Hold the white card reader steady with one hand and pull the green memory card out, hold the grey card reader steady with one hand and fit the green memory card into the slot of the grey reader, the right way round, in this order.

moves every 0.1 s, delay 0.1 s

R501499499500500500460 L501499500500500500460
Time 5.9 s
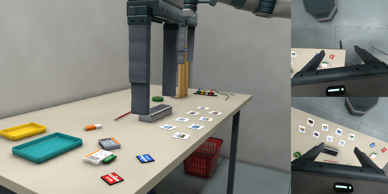C512 R536519486500600500463500407128e617463511 L504526353500600500463500407128e521479272

R498501497500504500460 L500501502501504501460
R493504493500510501463 L499503506501510503460
R487507487501518502500 L496507511502518505474
R482510481501525502500 L494511515503525507500
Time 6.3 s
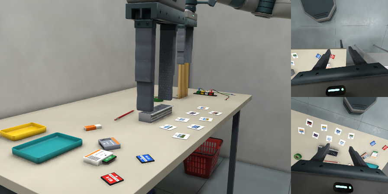C512 R534520485500600500456500410082e616463511 L503527355498600501456500410063e521479273

R478513478501529502500 L493513518503529508500
R476514476500531503500 L493514519502531509500
R476514477500532503500 L493513520501532510500
R477513477500532503500 L493513520501532511500
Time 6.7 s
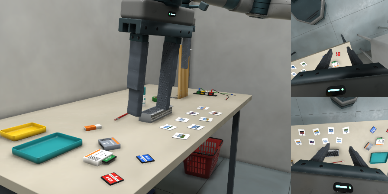C512 R526525477497600502427499431082e608465506 L500532361490599506427497431062e520482275

R477513477500532503500 L493513520500531511500
R477514477500531504500 L493513519500531512500e499506505
R476514477500531504500 L493513519499531512500
R476513477499532504500 L493513519498531513500
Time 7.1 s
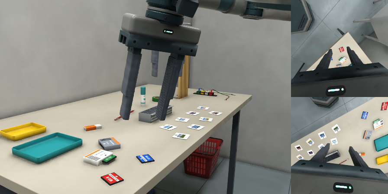C512 R517530470495600504406497465082e600466501 L497537368480597512408485464062e519485277

R476514477499532504500 L493513520497530513500
R476514477499532504500 L493513520496530513500
R477513477499531504500 L493513520495529514500
R477513477499531505500 L493512520495529514500
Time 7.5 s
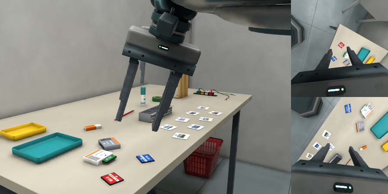C512 R508535462493600505400492504082e592468494 L495542376470594518405470502062e519487279

R477513477498531505500 L493512519494529515500
R477514477498532505500 L493512519493529515500
R476513478498532505500 L493513520493529515500
R476514477498532505500 L493512520492528516500
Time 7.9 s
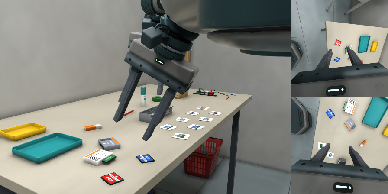C512 R499541453490599507410488543082e584470486 L492547383461589523419455537062e518489282

R477514477497531505500 L492512519491527516500
R478514477497531505500 L493513519490527517500e496501511
R478514477497531506500e481509470 L492513519490526517500
R478515477497531506500 L492512519490526517500
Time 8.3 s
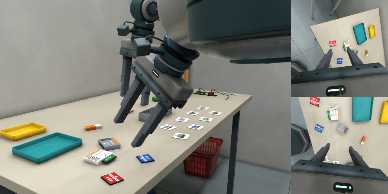C512 R490546445487599508435485574082e577474477 L489552390452583528447447567062e517491286

R478513477497531506500 L492511518489525518500
R480515477496531506500 L492512518488525518500
R480517477496531506500 L492513518487525519500
R481518477496531506500 L491513518486524519500
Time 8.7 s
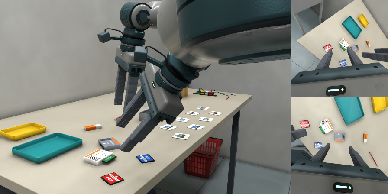C512 R482552437484598510469486594082e571477466 L485557396445576533483450585062e517491290

R482518477496531506500 L491513517486523519500
R483519476496531506500 L491513517485522519500
R485520476496531506500 L490513516485521520500
R486521476495531507500 L491513516484521520500
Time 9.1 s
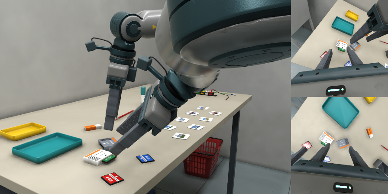C512 R474559429482598511508490599082e566482455 L482562403437568538519467592062e516492295

R488521478495529507500 L491513515485519519500
R490520480495527506500 L491511514486518518500
R492518481497521505500 L492510513488514515500
R494517482498514503500 L493510511492509510500
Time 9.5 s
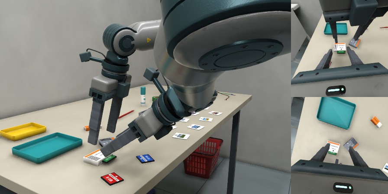C512 R469567421479597513543497590082e563488444 L478567408432560542546492588062e515492302

R495513485499508502500 L495509510496505506500
R496511488 L497507508
R498507492 L498504505
hold
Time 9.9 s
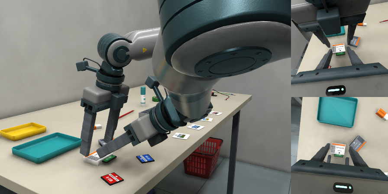C512 R467572415479597514552500585082e561492435 L476571411430557543552500585062e515494306

R501500499 L501500501
hold
hold
hold
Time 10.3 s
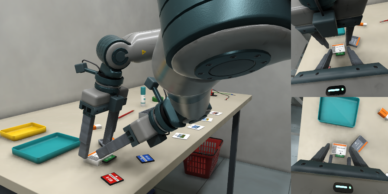C512 R466573415478597514552500585082e561493433 L475571412430557543552500585062e515495307

hold
L501499501
R504498501
R505497501 L502498501
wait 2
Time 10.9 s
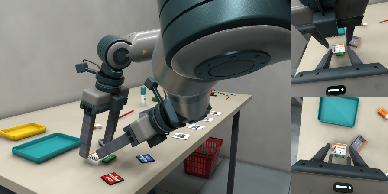C512 R467573415478597514552500585082e561493434 L475571412430557543552500585062e515495307

hold
R502499501 L502500500
R503503500 L502504500499500500500
R503507500 L503508500
R503510500 L502511500
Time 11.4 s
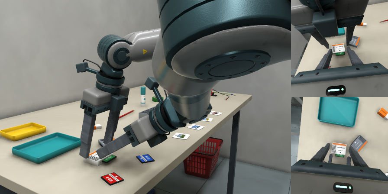C512 R467573415478597514552500585082e561493435 L476571412430557543552500585062e516495307

R503510500 L502511500
R503508500 L501508500
R502505500 L501505501
hold
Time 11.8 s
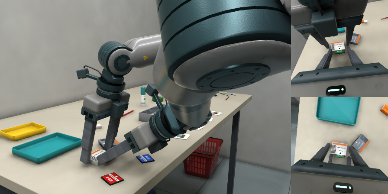C512 R467577415478597514552500585082e561495434 L476575412430557543552500585062e516498308

R502500501500499501500
hold
hold
hold
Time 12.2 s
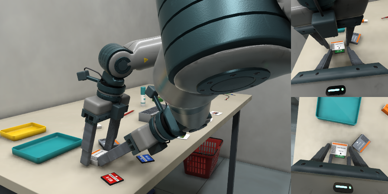C512 R467578415478597514551500586082e562496434 L476576412430557543552500585062e516498308

R502498500500500500460 L501499500500499500460
R502498500500500500460 L501499500500499500460
R502498500500500500460 L502499500500500500460
R502499501500501500490 L502499500500500500490
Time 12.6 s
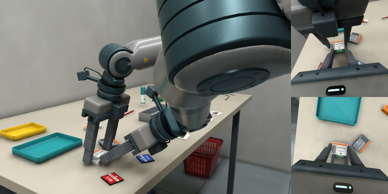C512 R467578415478597514551500586064e561496434 L476576412430557542552500586042e516498308

R502499501500501500490 L502499500500500500490
R502498501500500500490 L503499499500500500490
L505499498
L507499497
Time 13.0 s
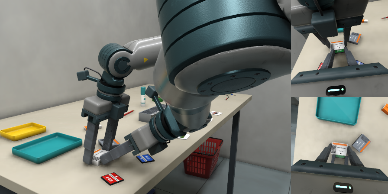C512 R467578415478597514552500586064e561496434 L476576412430557542552500586042e516498308

R501499502500500501500 L508499497
L510499496e500498500
L511500496
L512499495
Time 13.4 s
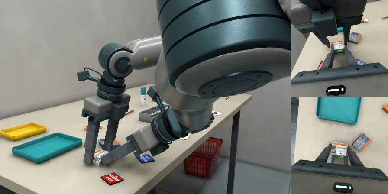C512 R468578414479597513552500586064e561496434 L477576411429557542552500586042e516499307

L509499495
L507499496
L507499497
L506499498
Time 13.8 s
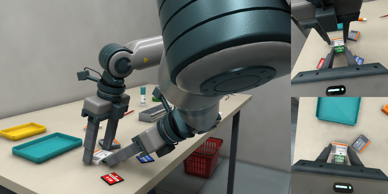C512 R467578415478597514552500586064e562496434 L480576409430558542552500586042e516498306

hold
L502499499
hold
hold
hold
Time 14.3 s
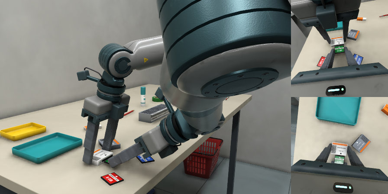C512 R467578415478597514552500586064e561496434 L482576408430558542552500586042e516498305

R502498500500500500511
hold
hold
hold
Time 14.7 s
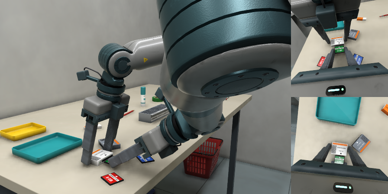C512 R467578415478597514552500586075e561496434 L482576408430558542552500586042e516498305

R503497501 L501497501
R503491501 L501489501500501500500
R502483501499499500500 L502480500500502500500
R503477503499493501500 L505474500500507500500
R504476506499486501500 L508475501500513500500
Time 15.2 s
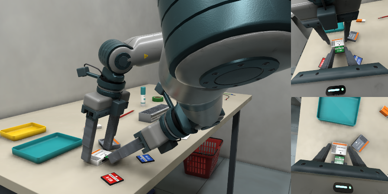C512 R467574415478597513551500586075e561494435 L482572408431558544553500585042e516496304

R506480514498479502500 L514480504500518500500
R507484520498475502500 L519487507500520500500
R509489526498473503500 L523493510500521500500
R510494528498472504500 L524496512500522500500
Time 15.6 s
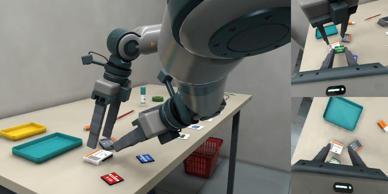C512 R469568420473596505527502596075e564490448 L487566409441557557570500572042e516489297

R510497529499473505500 L524498512500522500500
R509499529499473505500 L524498513500522500500
R509501528499473506500 L523499513500521500500
R509503528500473506500 L521499513500521499500
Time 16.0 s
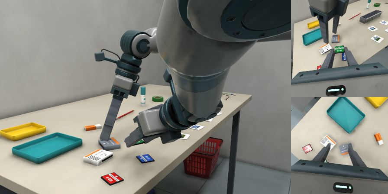C512 R472567430468594494493504600075e571490465 L495566414459557571586500550042e516486292

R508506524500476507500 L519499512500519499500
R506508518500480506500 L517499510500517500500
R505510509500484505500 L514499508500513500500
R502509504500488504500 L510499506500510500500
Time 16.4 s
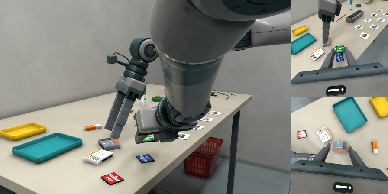C512 R474570438463592484464502593075e578494477 L501566418476558578596500529042e516483292

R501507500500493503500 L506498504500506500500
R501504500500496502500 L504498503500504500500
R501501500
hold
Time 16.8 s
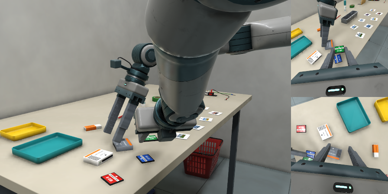C512 R474572438462590481456500590075e580497479 L503565419482558580598500522042e516481293

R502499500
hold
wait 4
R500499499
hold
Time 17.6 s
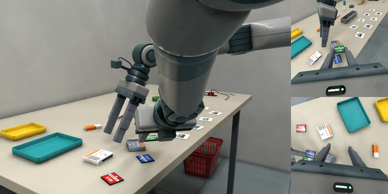C512 R474572438462590481456500590075e580497479 L503566419483558580598500522042e516481294

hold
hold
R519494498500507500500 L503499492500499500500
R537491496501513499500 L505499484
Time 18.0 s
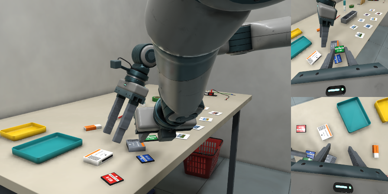C512 R474572438462590481456500590075e580497479 L503566419483558580598500522042e516481294

R546492496501517500500 L505499479500498500500
R543498495500515500500 L505498481
R533503496500512500500 L504499486
R523505498500509499500 L502500490
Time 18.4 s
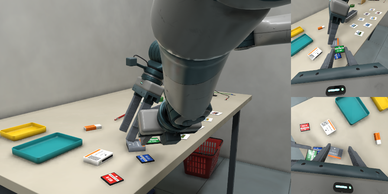C512 R487570436459590489472499596075e586493488 L505565413481558579597500523042e517481288

R515505499500506499500 L501500494
R510503499 L501499496500499500500
hold
L502499499
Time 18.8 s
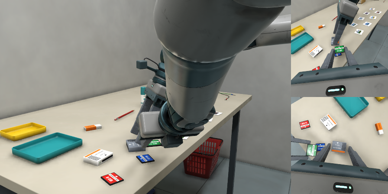C512 R493572436458591492480499598075e589494491 L505566410481558579597500524042e517481285

hold
R501499500500501500500
hold
hold
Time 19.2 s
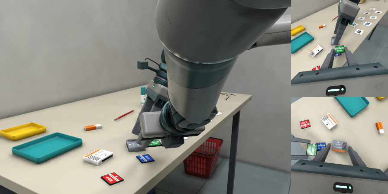C512 R494572436459591492481500598075e589494491 L505566410480558579597499524042e517481285

hold
R502502500
R503506500499500500500
R503510500
R502510500e499506498
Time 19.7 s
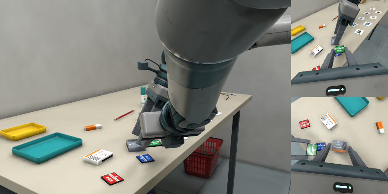C512 R494573436459591492481500598075e589494491 L505566410480558579597499524042e517481285

R501508500e496503496
R501506500
hold
hold
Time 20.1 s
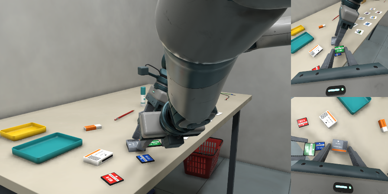C512 R494577436459591492481500598075e589496491 L505566410480558579597500524042e517481285

hold
R501499500500500500460
R501499500500500500460 L501499500
R501499500500500500460
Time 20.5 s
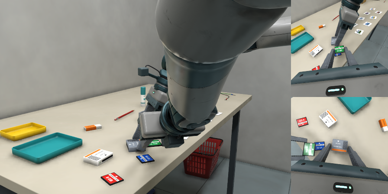C512 R494577436459591492481500598064e589496491 L505566410480558579597500524042e517481285

R501499499500500500490
R502499500500499500490
R502499501500495500490
R502499503500489500500
R503499505500482500500
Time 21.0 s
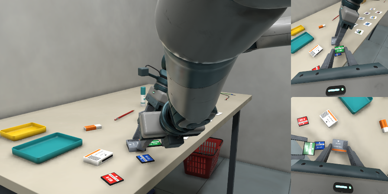C512 R495577436459591490478500598064e589496491 L505566410480558579597499524042e517481285

R504499507500476500500
R504499508500473501500
R503499508500472501500
R503499508500472501500 L501499503
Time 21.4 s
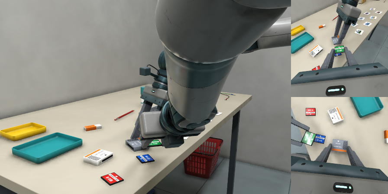C512 R495577438463591479451500587064e592496494 L505566410480558579597500524042e517481285

R503499507500472500500 L500499507
R503499507500471500500 L500499514
R503499507500471500500 L499499520
R503499507500471500500 L499499523
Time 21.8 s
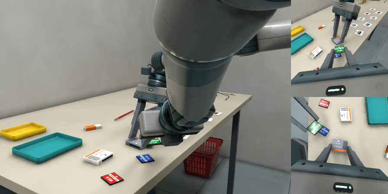C512 R496577441473591467424500564064e593499494 L505566413480558579597499524042e517481287

R503499507500472501500 L499499523
R503499506500472501500 L500499523
R503499506500472500500 L499500523500501501500
R503499506501472500500 L499501524
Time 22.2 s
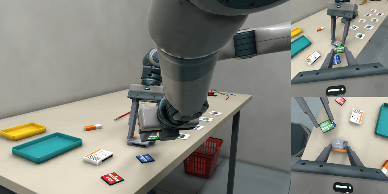C512 R497577444486590460406500534064e590502490 L504566422481558579597499524042e515481295

R503499506501472500500 L499503523
R503499505501471501500 L499506521
R503499505500472500500 L500510518
R503499504500476500500 L500512512
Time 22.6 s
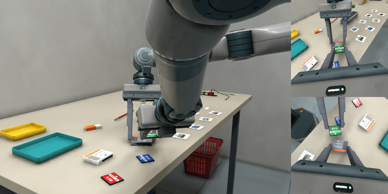C512 R498577446500590457400500499064e583502482 L504568430481558579597500523042e515482304

R502499503501481500500 L501514505
R502499502501487501500 L501514501
L501514500
L501512500
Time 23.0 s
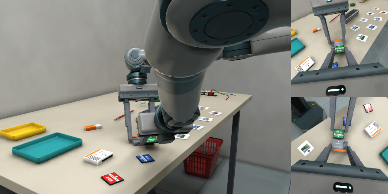C512 R498577447510590458403500477064e576502472 L504573432481558579597500523042e515487307

L501508500
L502504500
hold
hold
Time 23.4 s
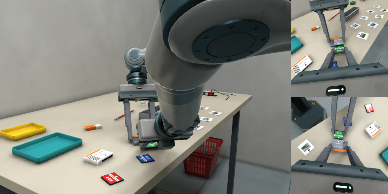C512 R498577447510591459403500476064e576502472 L504576433481558579597500523042e515491307

hold
hold
hold
R503500499
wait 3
L500499500
L499499500
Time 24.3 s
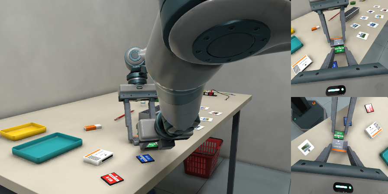C512 R498577447510591459403500476064e576502472 L504576433481558579597500523042e515491307

L498499501
L498499503
L499499504
L500499505
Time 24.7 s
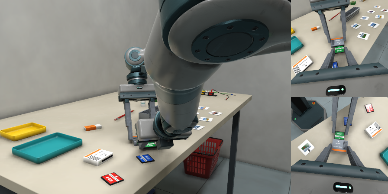C512 R498577447510591459403500476064e576502472 L503576433481558579597500523042e515491308

L499499506
L499499507
L498499507
L499499506
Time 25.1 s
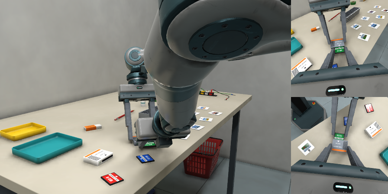C512 R498577447510591459403500477064e576502472 L503576435481558579597500523042e515491310

L499499506
R502500498 L499499507
R503500497 L499499507
R503500495 L499499507
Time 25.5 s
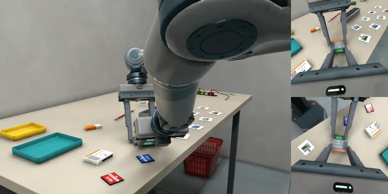C512 R498577447510591459403500477064e576502472 L502576438481558579597500523042e515491312

R503499494 L498499508
R504500492 L498499509
R504500490 L498499510
R504500489 L498499509
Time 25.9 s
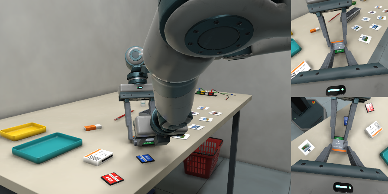C512 R498577447510591460403500477064e576502473 L502576439481559579597500523042e515490314

L498498509501500501500
R504500490 L498498507
R503500492 L499498504
R502500495 L500498502
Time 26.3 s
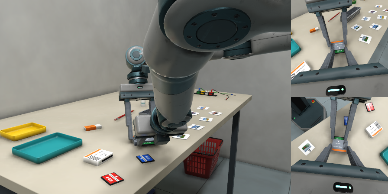C512 R498577447509592461403500477064e577501473 L502576439482559578597500523042e515488316

R502500497 L500498499
R501500500 L501498497
hold
hold
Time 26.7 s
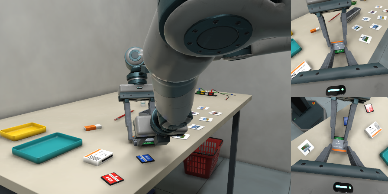C512 R498577447510590458403500477064e576502472 L502576439481558579597500523042e515490315

hold
R502500500 L501499499
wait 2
L501499500500500500520
hold
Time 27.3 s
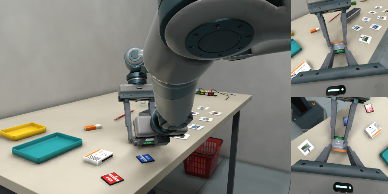C512 R498577447510590458403500477064e576502472 L502576439481558579597500523042e515490314

hold
hold
L501499499
L502491497
L502482494
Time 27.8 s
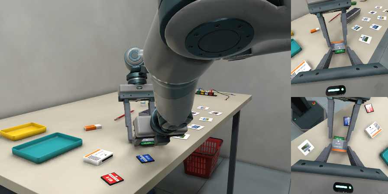C512 R498577447510590459403500476064e576502472 L502576439481558579597500523062e515490314

L503478487
L504480480
R500499498500507500500 L505482473
R496500495500515500500 L505481471
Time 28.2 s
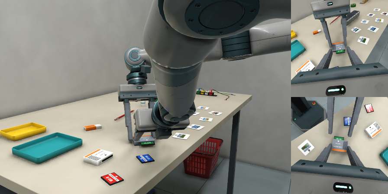C512 R498577447510590459403500476064e576502472 L502570435481558579597500523062e515484310

R494499493500522500500 L505480471
R492499493500525501500 L504480473
R492499493500526501500 L503481476
R491499493500527501500 L502480480
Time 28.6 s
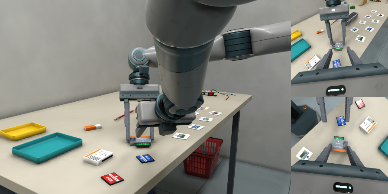C512 R496577445501591458400501499064e580502478 L504563425481558579597500523062e515478300

R492499493499527500500e508499513 L501480483
R491499493499526500500e509496511 L501481486
R491499492500526500500 L500484489
R491499492500526501500 L501489493
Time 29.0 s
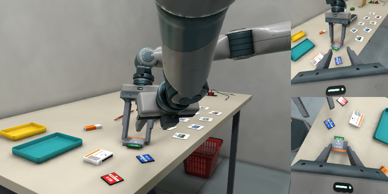C512 R492577443487591460405501531064e584502484 L503557418481558579597500524062e516471293

R491499492500526501500 L500493496
R491499492500526500500
R491499492500526500500
R491499492500525500500
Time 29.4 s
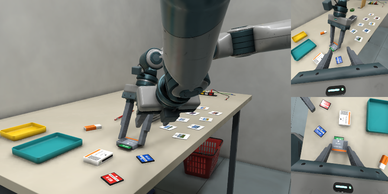C512 R488577440475591466420500560064e586499487 L503554416481558579597500523062e517468291

R493499493500523501500
R494499494500519500500
R496499495500514500500
R497499497500509500500
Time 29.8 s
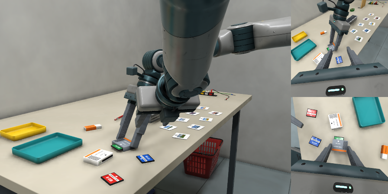C512 R485577438466591475441500580064e585496487 L503554416481558579597500523062e517468291

R499499498500505500500
hold
hold
hold
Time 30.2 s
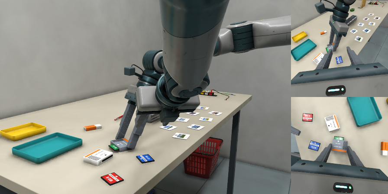C512 R484577437464591478448500585064e584496486 L503554416481558579597500523062e517468291

hold
R501499500500500500520
hold
hold
hold
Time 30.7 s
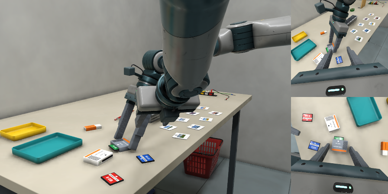C512 R484577437464591478448500585084e584496486 L503554416481558579597500523062e517468291

hold
R503494500
R504486501
R508472503
R513460504
R517452504
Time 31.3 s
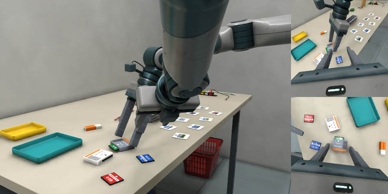C512 R485573437464591478448500585084e585493487 L503554416481558579597500523062e517468291

R518451504
R516458504
R512468503 L501499500
R508481502
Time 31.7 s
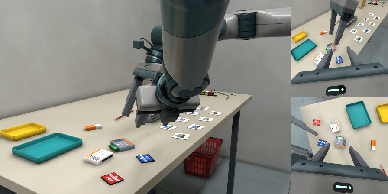C512 R491557439464591478448500585084e590484493 L503554416481558579597500523062e517468291

hold
hold
hold
hold
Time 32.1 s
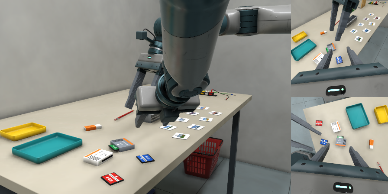C512 R492552439464591478448500585084e591481495 L503554416481558579597500523062e517468291

R501499499
hold
R500499499
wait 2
R501499500
hold
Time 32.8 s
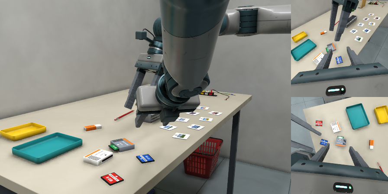C512 R492552439464591478448500585084e591481494 L503554416481558579597500523062e517468291

hold
hold
hold
hold
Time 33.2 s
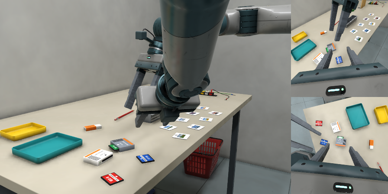C512 R492552439464591478448500585084e591481494 L503554416481558579597500523062e517468291

hold
hold
hold
hold
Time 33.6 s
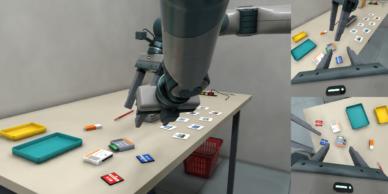C512 R492552439464591478448500585084e591481494 L503554416481558579597500523062e517468291

done
